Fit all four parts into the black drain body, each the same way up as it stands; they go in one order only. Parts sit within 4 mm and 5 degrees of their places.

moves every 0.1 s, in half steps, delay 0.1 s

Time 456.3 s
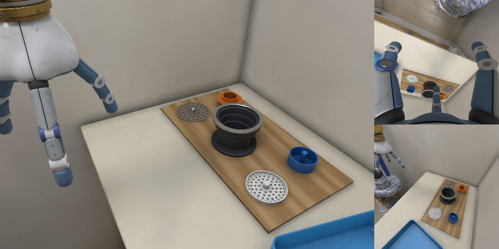C537 R459555321500600499461500592142t500418647i571541647m429541647e395535296

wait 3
Re493490497
hold
Re489480496
Re487478495
Re487472495
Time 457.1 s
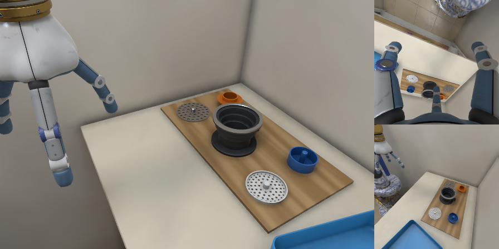C537 R459555321500600499461500592142t500418647i571541647m429541647e394533295

Re487472495
R500500500e485470495
Re485468495
Re484464493
R500500500e484462493
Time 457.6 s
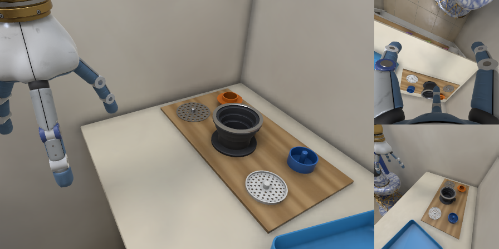C537 R459555321500600499461500592142t500418647i571541647m429541647e390525294

Re486460493
Re487458495
R500500500e487456495
Re487456497
Re489456496
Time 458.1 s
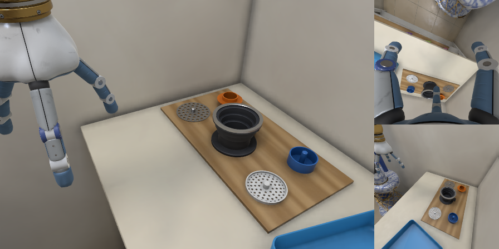C537 R459555321500600499461500592142t500418647i571541647m429541647e386514292

Re491456496
Re493456497
Re493456497
Re495456497
Re496456499
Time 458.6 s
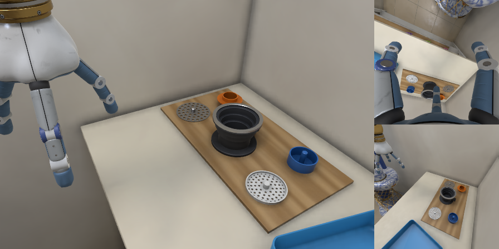C537 R459555321500600499461500592142t500418647i571541647m429541647e384500291

Re498456500
Re498456500
Re500456500
Re500456500
Re502458500
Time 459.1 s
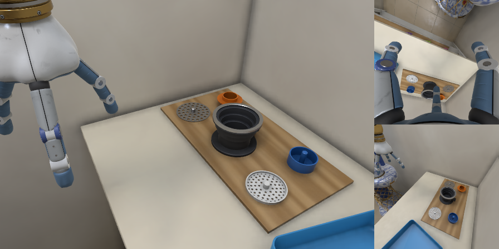C537 R459555321500600499461500592142t500418647i571541647m429541647e384490291

Re502460502
Re504460501
R500498500e504460501
Re507460503
Re507460503
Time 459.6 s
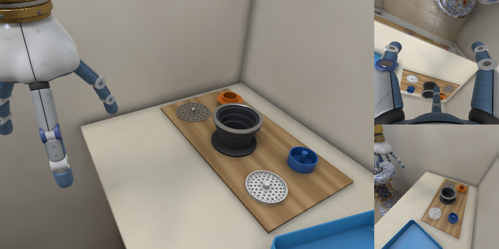C537 R459555321500600499461500592142t500418647i571541647m429541647e385477292

Re507460503
Re509460502
Re509466504
Re507472503
Re505478503
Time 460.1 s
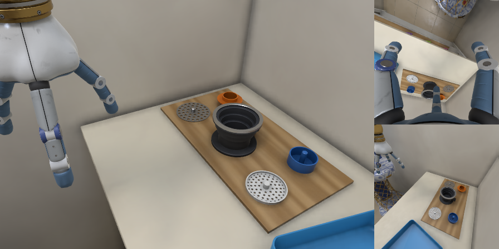C537 R459555321500600499461500592142t500418647i571541647m429541647e387468293

Re505480503
Re504482501
R500498500
Re502490502
hold
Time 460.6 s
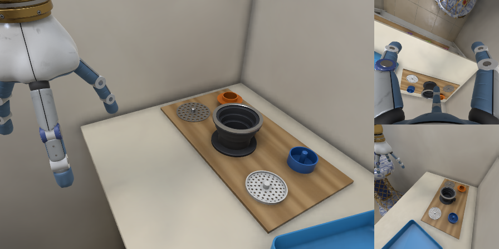C537 R459555321500600499461500592142t500418647i571541647m429541647e388464293

hold
hold
hold
B501500500
B504500501
B511500503
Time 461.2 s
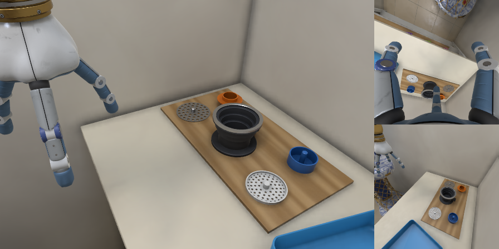C537 R459555321500600500461500592142t500418647i571541647m429541647e389464293

B518500505
B525500507
B531499508
B536499510
B539500511
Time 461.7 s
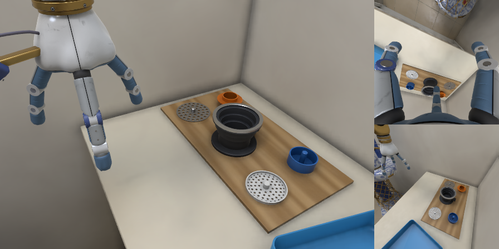C537 R471555329500600500459500591142t500418647i571541647m429541647e402464300

B542500512
B545500512
B546499512
B546499512
B544500512
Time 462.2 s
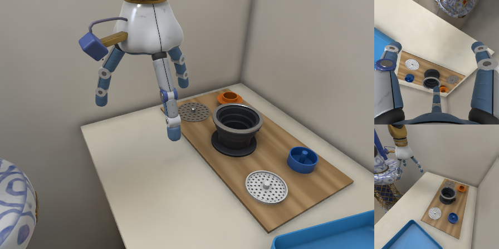C537 R491555344500600499454500589142t500418647i571541647m429541647e423464311

B541500511
B538500510
B534499509
B529500508
B522500506
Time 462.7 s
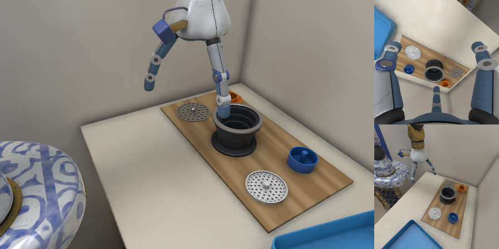C537 R507555356500600499451500587142t500418647i571541647m429541647e440464321

B516500505
B509499503
R500498498
hold
hold
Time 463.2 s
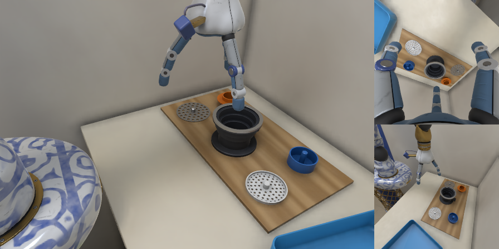C537 R510555359500600499450500587142t500418647i571541647m429541647e443464323

hold
hold
hold
R528510504t500502500i498499500m502499500
R555522511t500508500i493496500m507496500
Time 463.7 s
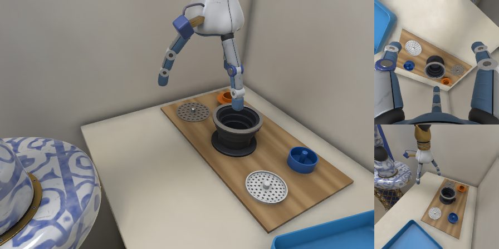C537 R512556359500600500450500587142t500419647i570541647m430541647e445464324

R577532516t500512500i490494500m510494500
R586538519t500511500i491495500m509495500
R588542518t500508500i491495500m509495500
R588546518t500506500i491495500m509495500
R586548519t500505500i491495500m509495500
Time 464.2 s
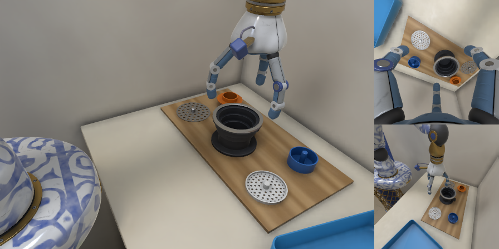C537 R534566364499600499451500587114t500434647i556532647m444532647e466474332

R586552519t500505500i491495500m509495500
R583554517t500507500i491495500m509495500
R583556517t500508500i491494500m509494500
R579560516t500508500i490494500m510494500
R577564516t500508500i490494500m510494500
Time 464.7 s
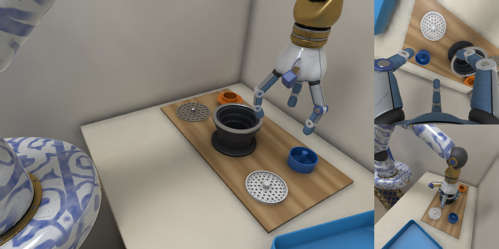C537 R554579368499600499451500587089t500443647i544525647m456525647e482488338

R573568515t500508500i490494500m510494500
R566570515t500508500i489494500m511494500
R552568512t500509500i489494500m511494500
R535560509t500512499i489494499m511494499
R517542505t500512499i488493499m512493499
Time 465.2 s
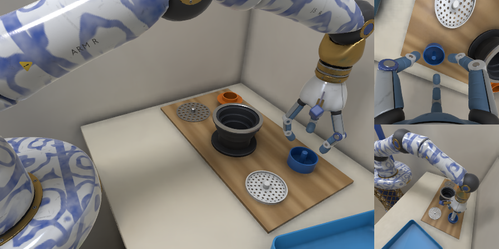C537 R571598372499600500451500587053t500458647i527515647m473515647e499516342

R507526503t500513500i495497500m505497500
R502510500500500498500t500512500i496498500m504498500
R502502500t500512500i497498500m503498500
Rt500503499i494497498m506497498
Rt500511495i481489491m519489491
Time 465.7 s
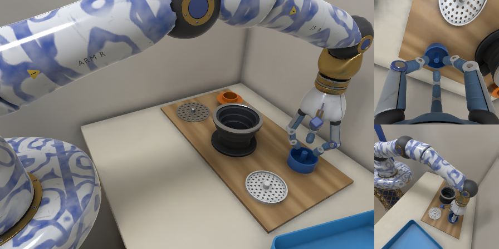C537 R572602372500600499451500587030t500476646i519511647m481511647e500518342

R500500500t500503500i500500501m500500501
R500508502t500508498i494496497m507496497
R501518504t500496503i509505504m491505504
R501526504t500498502
R498528502t500498502i503502503m497502503
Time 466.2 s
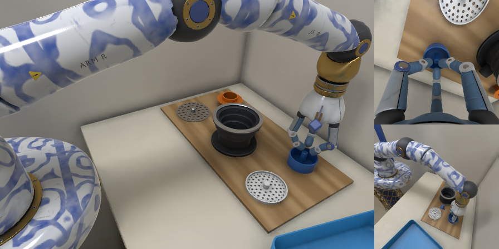C537 R572605373500600499451500587021t500479646i515509645m485509645e500521343

R500522500t500504500
R500516500t500503499i497498499m503498499
R500510500t500506497i492496496m508496496
Rt500504500i496498500m504498500
Rt500502501
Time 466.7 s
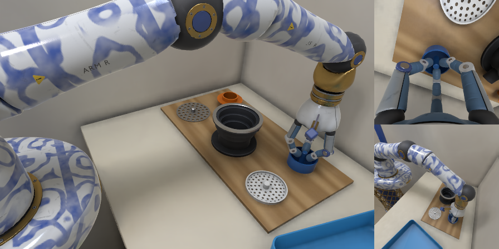C537 R572609373500600499451500587011t500485645i511506645m489507645e501522343

R500500498t500497501i502501501m498501501
Rt500500499i498499498m503498498
Rt500504497i493496495m507496495
Rt500509496i489494494m511493494
Ri491495496
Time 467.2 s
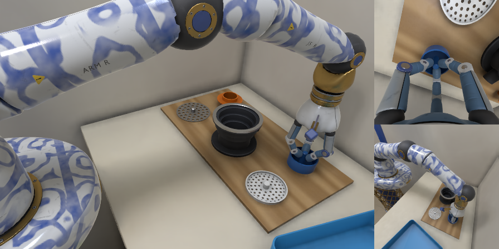C537 R572609373500600499451500587009t500485645i510506644m491506644e501522343

R500496500m508495496
R498484500
R498468502i492495496
R493448506
R484430510
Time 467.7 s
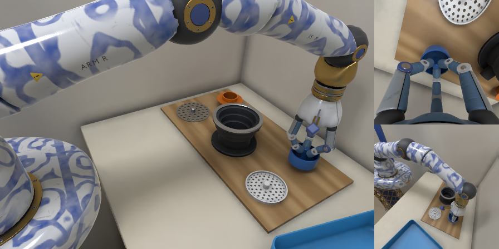C537 R572603373500600499451500587008t500485645i509506645m491505645e499519343

R468422515
R456424522
R443434530
R430446537
R423462541
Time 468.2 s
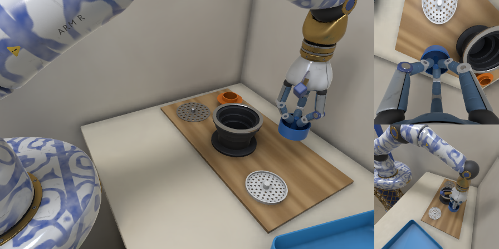C537 R561586379500600499451501587008t500485645i509506645m491505645e492504344

R419476544e447446519
R418488546
R419496544
R430506537
R445512530
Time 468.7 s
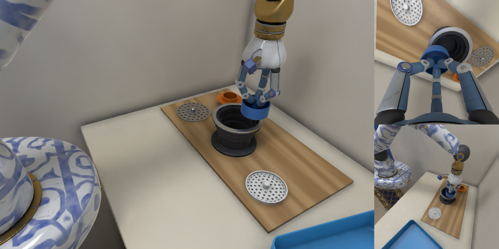C537 R538582391500600499451501587008t500485645i509506645m491505645e476488349

R465512520
R484510510
R495506503
hold
Rt500507497i492494495
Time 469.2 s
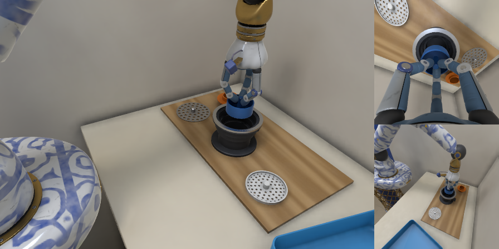C537 R533585394500600499450501587008t500485645i509506645m491505645e474487350

hold
R500502498
R499514496
R499528494
R499542496
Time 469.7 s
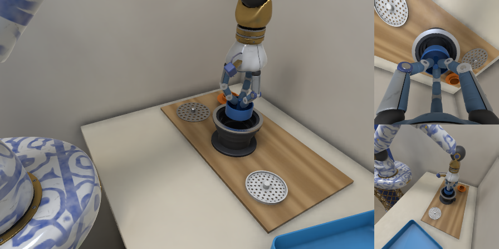C537 R532587393500600499450501587008t500485645i509505645m491505645e475487350

R500550498
R498554498
R500554500
R500546500
R500536500
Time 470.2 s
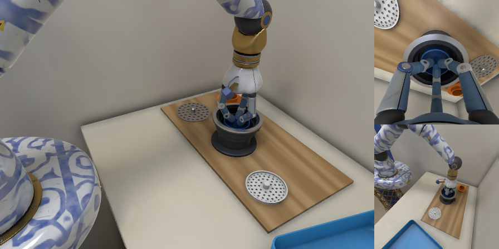C537 R532600393500600499450501587008t500485645i509505645m491505645e478492352

R500526498
R500516500t500506498i494495496m506496497
Rt500502499i498498499m502499499
Rt500501500i499500500m501500500
Ri499500500
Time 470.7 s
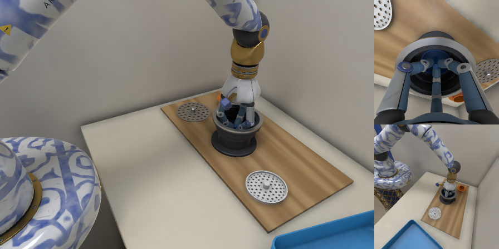C537 R532605393500600499450501587009t500485646i510505645m490505645e480495353

hold
Rt500501499m501499499
hold
R500496500t500502499i498498499m502499499
R500480500m502499499
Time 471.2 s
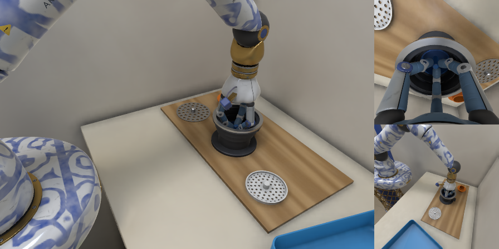C537 R532605393500600499450501587010t500484646i510506646m490506645e480495353

R500460500502500500500t500499499i501500499m499500499
R500436500t500492499i509505499m491505499
R500424508t500483500i517509500m483509500
R502430538t500479501i520511501m480511501
R504450569502500498500t500483502i517510502m483510502
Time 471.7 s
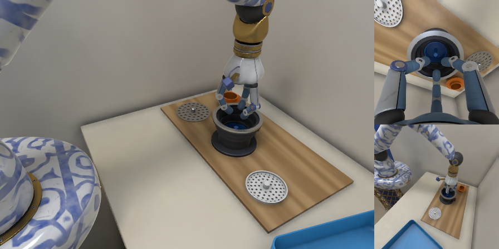C537 R532591394500600500451500587034t500472645i520512645m480511645e477490351

R504480589t500492501
R504502597
R506520597
R506530595
R505540591
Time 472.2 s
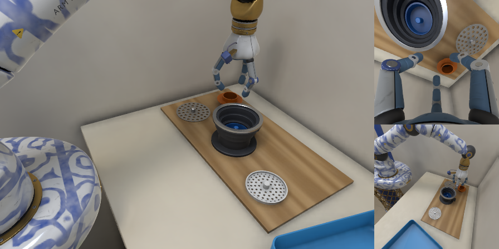C537 R534589418501600500451500587062t500461647i533519647m466519647e478501362

R504548585503500497500
R504552569
R504548548
R504538528502498500500
R502524512
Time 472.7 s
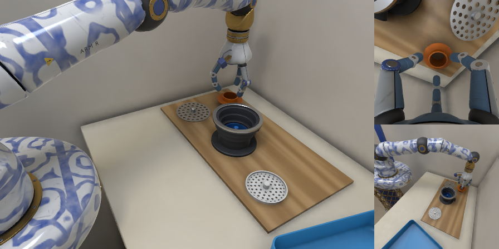C537 R535601436502600501451500587062t500461647i534520647m466519647e481527374

R500512502
hold
hold
hold
hold
R500508500
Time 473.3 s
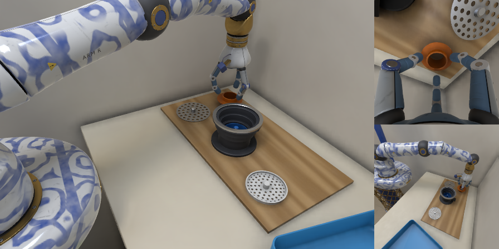C537 R535604437502600502450499587062t500461647i534520647m466519647e481531375

R500518500t500503500i497498500m502499500
R500520500i497498499
R500516500t500506498i493496498m507496498
R500510500t500504500i497498500m504498500
R500504500t500504500i497498500m504498500
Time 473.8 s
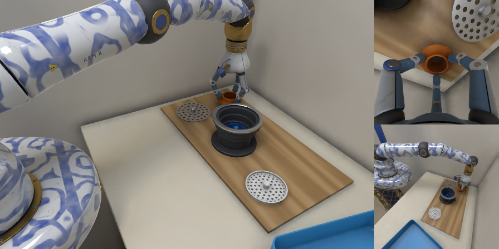C537 R535608437502600502450499587051t500466646i528516646m471517646e481533375

Rt500503501i498499501m502499501
Rt500504500i497498500m503498500
R500500500t500502500i501500500m504498500
Rt500499500m501499500
Rt500504499i495497499m504498499
Rt500508498i490494497m507495497
R500498500t500511497i487493496m511493496
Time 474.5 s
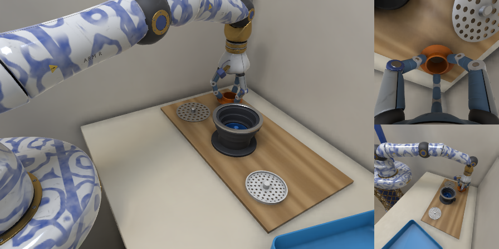C537 R535608437502600502450499587046t500469647i527516646m474515646e481533375

R500484498i489493496
R499468496
R499448488
R499432478
R498426460
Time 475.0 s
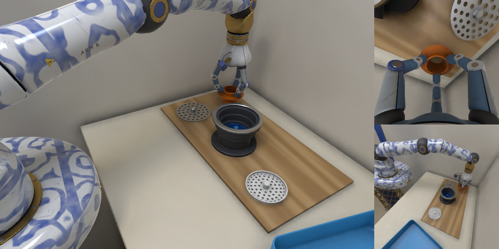C537 R535600436502600502450499587045t500470647i527516646m474515646e481527374

R497428446498500502500
R496436431e483410461
R498448421
R496460415
R497470411
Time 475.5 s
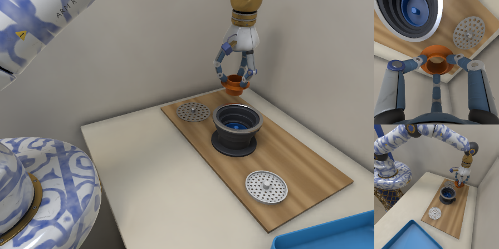C537 R534584419501600502450499587045t500470647i527516646m474515646e477503364

R497482407
R495494407496502501500
R496506421
R498514441
R499516465i490492497
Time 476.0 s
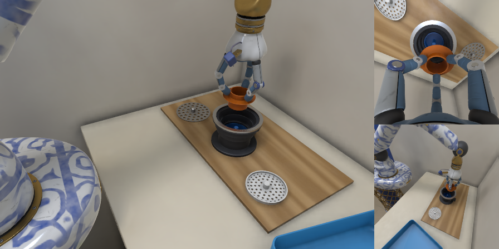C537 R533582395501600501451500587045t500470647i527516646m474515646e473486349

R499514484
hold
hold
hold
R502512502
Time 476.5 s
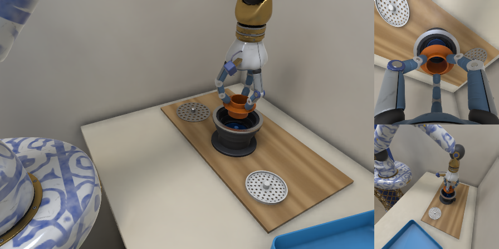C537 R532584393501600500451500587045t500470647i527515647m475515646e473486349

R503528503
R502544502
R500552500
R500548500
R500540500
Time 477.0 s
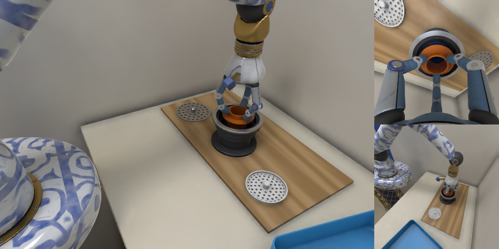C537 R533594393501600500451500587045t500470647i527515647m475515646e476490351

R500526500i490492496m509493497
R500516500t500507498i492494497m507495498
Rt500502499i497498499m502498499
Rt500499500i501500500m500501500
R500496500t500499500i501501500m499501500
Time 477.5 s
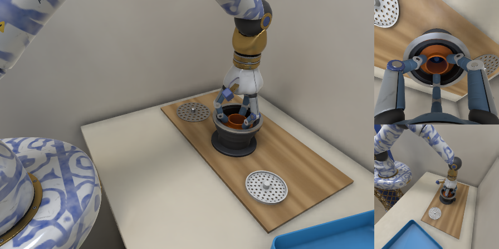C537 R533599393501600500451500587047t500468647i528515647m474515646e478493352

Rt500499500i502501500m499501500
Rt500498500i502501500m498501500
Rt500497500i502501500m498501500
Rm498501500
Rt500499500m498501500
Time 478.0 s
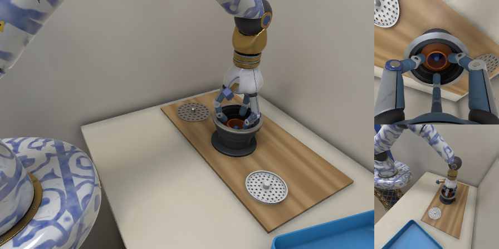C537 R533599393501600500451500587052t500465647i530517647m472516646e478492352

R500496498t500504500i497499500m501499501
R500482498t500509500i492496500m507496501
R501464494t500510500m507496500
R506448478t500504499i494497498m506497498
R514440458t500502500i498499500m502499500
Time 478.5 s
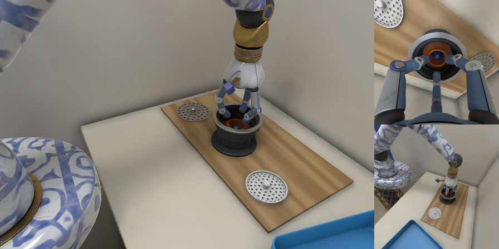C537 R533594392501600500451500587037t500474647i524514647m477513647e477491351

R521452434t500501500m501499500
R524470419t500505499i496497499m504497499
R527494413498500502500t500502500i499499500m501499500
R528514410t500501500i498499500m502499500
R527534415t500504499i495497498m505497498
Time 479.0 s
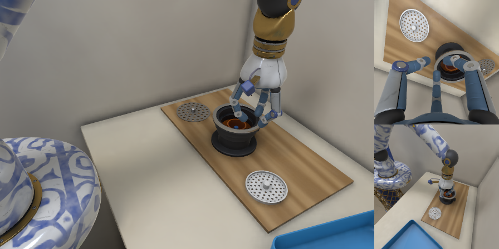C537 R539586373500600500451500587030t500477646i521512646m480511646e476484340

R524548421t500501500i499500500m501500500e524512481
R522562432t500504499i496498499m504498499
R517572443t500499501i501501502m498501502
R512570461m498501501
R505562476i502501501
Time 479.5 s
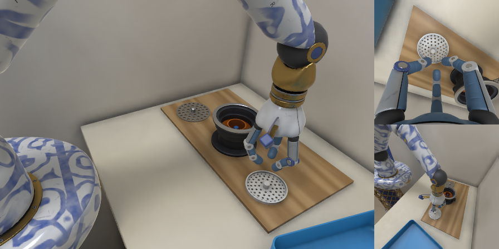C537 R545601355499600500451500587025t500479646i518511646m483510646e483488334

R502544491
R502524498
R500510500
hold
hold
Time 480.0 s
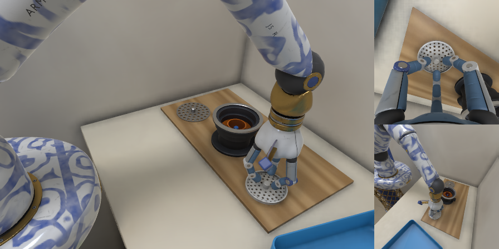C537 R545610353500600500451500587028t500478647i519511647m481511647e488493334

R500498500
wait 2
R500510502
R501520504t500503500i497498500m502499500
R501522504t500502499i497498499m502499499
R500518502t500506498i493496497m507496497
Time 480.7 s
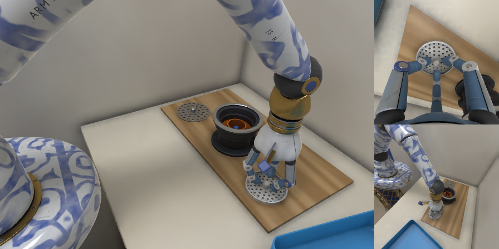C537 R546612353500600500451500587026t500479647i518511647m482511646e489494335

R500512502t500504500i496498500m503498500
R500506500m502499501
R500502500t500502501i498499501m501499501
Rt500504500i497498500m503498500
Rt500505500i496498500m504498500
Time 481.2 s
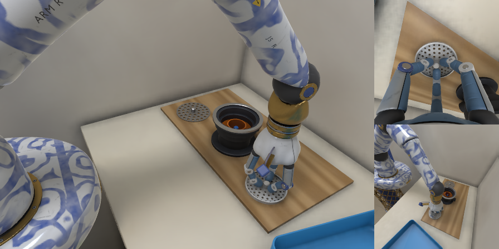C537 R546615354500600500451500587014t500485646i513507646m486508646e490496335

Rt500505500i496498500
Rt500499500i501500500m504498500
Rt500503498i496497498m503498498
R500498500t500506496i492495495m507496495
R500484500t500508497i491495495
R500468500t500507497
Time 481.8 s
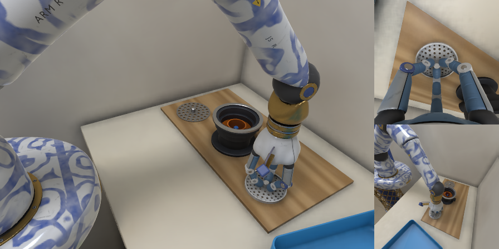C537 R546615354500600500451500587010t500487646i511507647m489507646e490496335

R497446505m506496497
R496428511
R492416522
R489416535
R483426553t500507497i491494495m508495496
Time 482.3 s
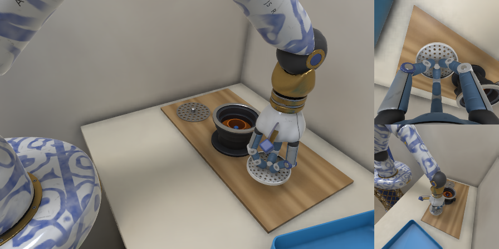C537 R545599356500600500451500587010t500488646i511507646m489507646e484488334

R480440568t500508496i490493494m509494495
R474462581i489493494m510494495
R472484588
R470502590t500506497i493495496m506496497e490514547
R472514588
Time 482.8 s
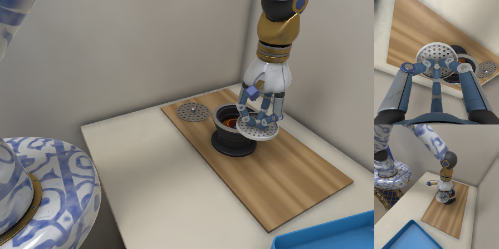C537 R538586377500600499451501587009t500488646i511507646m489506646e476485343

R475518575
R480518559
R486512538
R492506522
R498502509
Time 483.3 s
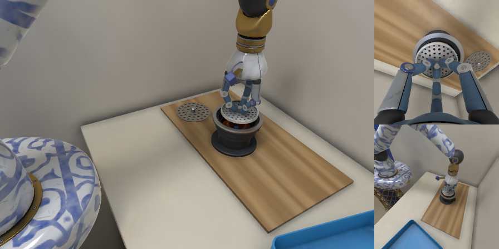C537 R533590393500600499451501587009t500488646i511507646m489506646e475489350

hold
hold
hold
R502506498
R501512496
R501518496
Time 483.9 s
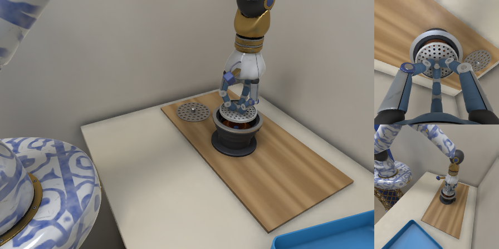C537 R533591393500600500451500587009t500488646i511507646m489506646e476489351

R500522498
R500528500
R500528500
R500522500
R500516500t500505498i494496497m504497498
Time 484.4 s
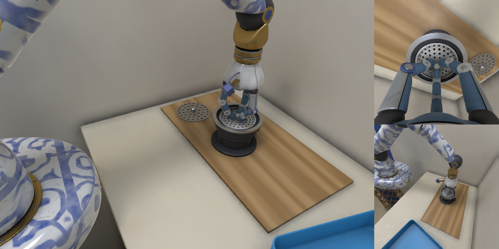C537 R533598393500600500451500587009t500488646i511507646m489506646e478492352

R500508500t500502499i498499499m502499499
R500504500t500499500i501500500m499500500
Rt500498500i501501500m499501500
Rt500498500i502501500m498501500
Rt500497500i502501500m498501500
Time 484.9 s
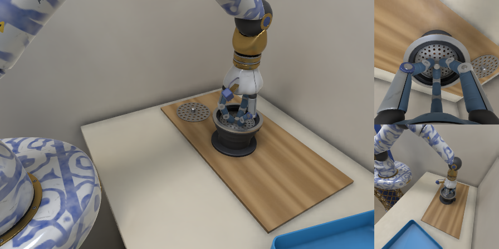C537 R533600393500600500451500587012t500486646i512507646m487507646e478493352

Rt500493500i506503500m495503500
Rt500492500i507504500
Rt500493500i507504500
R500496500t500494501i506503501m497502501
R497480503i505503501
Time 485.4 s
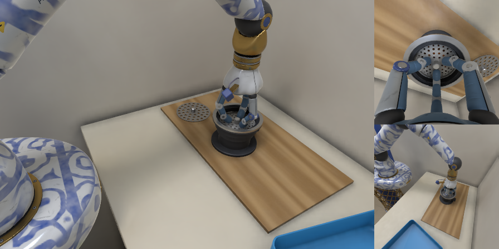C537 R533600393500600500451500587027t500478646i519511646m483510646e478493352

R490460512t500499501i501500501
R476450532t500502500i498499500
R460450553
R445466571
R439488580
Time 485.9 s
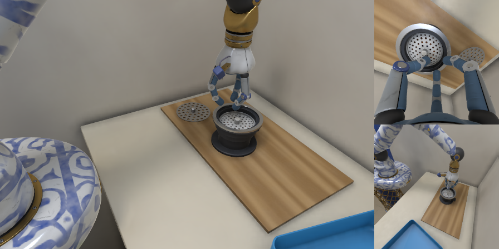C537 R525589403500600500451500587029t500477647i520511647m481511647e472489354

R438514583
R439534580
R444556573
R452568563
R465572546e493542544
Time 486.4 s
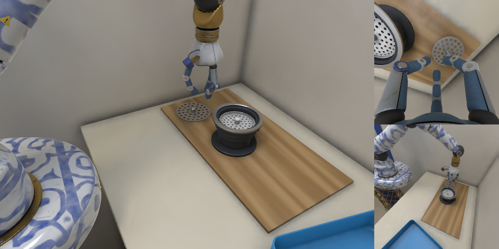C537 R510597422500600499451501587029t500477647i519511647m481511647e468494364

R476564532
R486544519
R492526510
hold
hold
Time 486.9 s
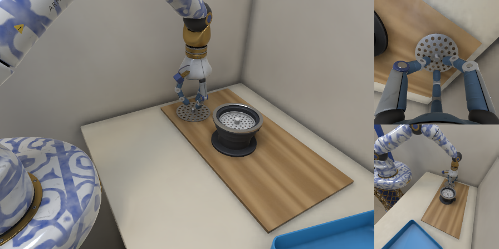C537 R506610428500600499451501587029t500477647i519511647m481511647e467502372

hold
hold
R498512498
R497522497t500503500i498499500m503498500
R497522497t500502499i498499499m503498499
R500516498t500505498i494496497m507496497
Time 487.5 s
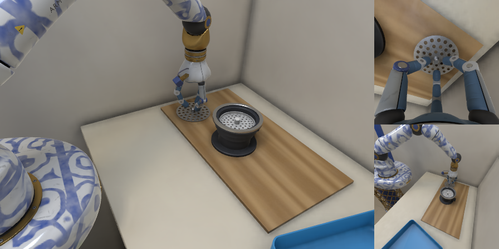C537 R505612428500600499451501587028t500478647i519511647m481511647e467503373

R500512500t500504500i496498500m504498500
R500506500m503498501
Rt500503501m502499501
Rt500504500i497498500m504498500
R500500500t500505500i496498500m504497500
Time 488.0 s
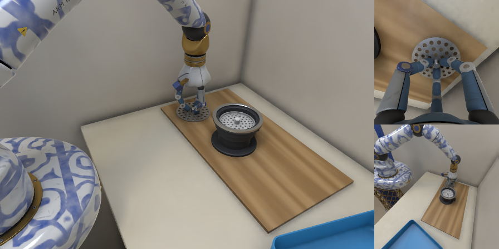C537 R505615428500600500451500587017t500483646i515509646m487508647e468505373

Rt500499500i496498500m504498500
Rt500501500i500499500m501499500
Rt500505497i496497497m505497496
R500498500t500509496i491495495m509495494
R500484498t500510495i489494494m512493493
R502466498
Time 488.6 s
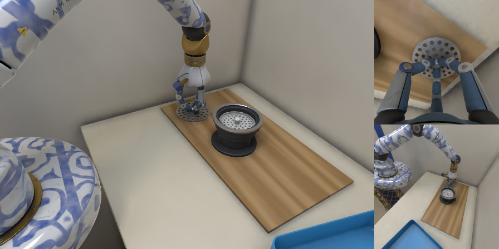C537 R505615428500600500451500587011t500486646i512507646m490506646e468505373

R505444493
R510424488
R518414478
R527414466
R539426451
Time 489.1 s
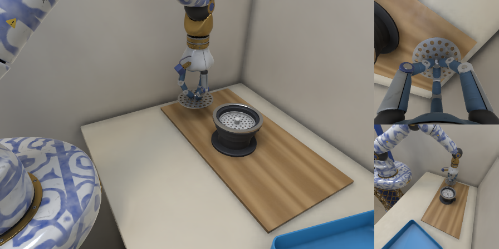C537 R507599425500600500451500587010t500487646i512507646m490506646e466496368

R547440441
R553458432
R558472426
R562488424
R560500424
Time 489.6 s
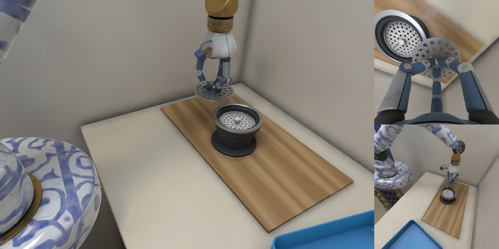C537 R520585409500600500451500587010t500487646i512507646m490506646e469488356

R552510436e521502481
R539514451
R524514468
R513510483
R505504495
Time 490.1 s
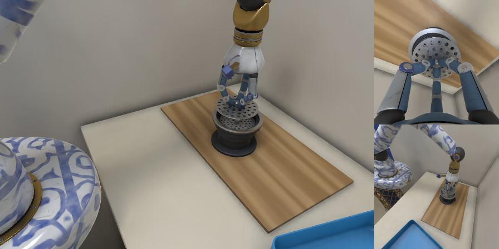C537 R532588394500600500451500587010t500487646i512507646m490506646e475488351

hold
hold
hold
R500506498
R500514498
R500518498
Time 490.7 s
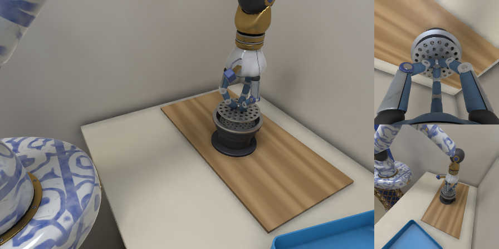C537 R533590393500600500451500587010t500487646i512507646m490506646e475489351

R500520500
R500518500
R500516500t500506497i492495495m508495495
R500508500t500502499i497498499m503498499
R500504500t500499500i501500500m499500500
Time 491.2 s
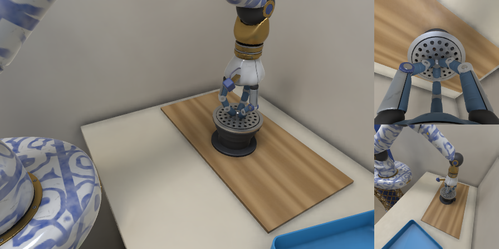C537 R533594393500600500451500587010t500486646i512507646m490506646e477491352

Rt500499500i501501500m499501500
Rt500498500i502501500m498501500
Rt500498500i502501500m498501500
Rt500494500i505503500m493504500
Rt500492500i506504500m490505500
Rt500491500m491505500
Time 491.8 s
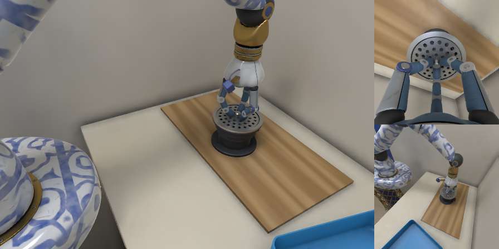C537 R533595393500600500451500587020t500481646i516509646m486508646e477491352

Rt500493500m496502500
R500496500t500493501i505503501m497502501
R498478498t500491501i511506501m493504501
R495456497t500489500i513508500m489507500
R490440492t500487500i514508500m486508500
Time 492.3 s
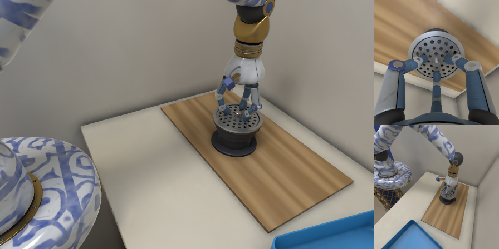C537 R532590393500600500451500587047t500467647i528516647m474515647e475489350

R483434487t500485500i515509500m484509500
R471434480t500484500i515509500m484509500
R461438471t500489500i510506500
R451448463
R444460459
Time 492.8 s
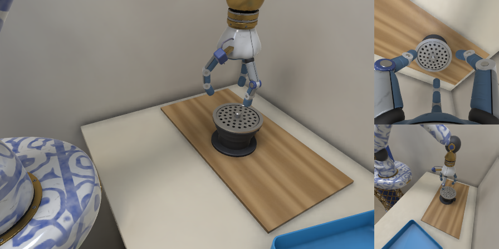C537 R524574387501600500451500587088t500447647i545526647m455526647e465477343

R447472460
R454482467
R474492481
hold
hold
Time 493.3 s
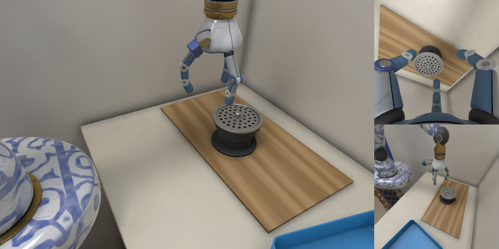C537 R514570380500600500451500587089t500447647i545526647m455526647e456470336

hold
hold
hold
hold
hold
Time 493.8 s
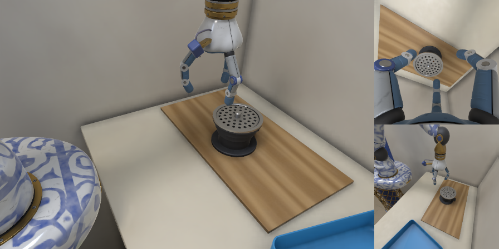C537 R515570380500600500451500587089t500447647i545526647m455526647e457471337

hold
hold
hold
hold
hold
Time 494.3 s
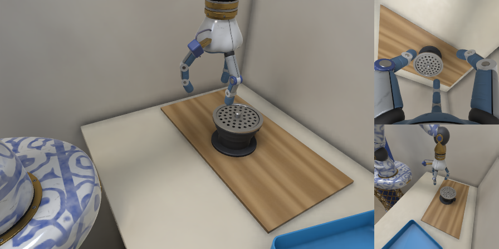C537 R515570380500600500451500587089t500447647i545526647m455526647e457471337

done
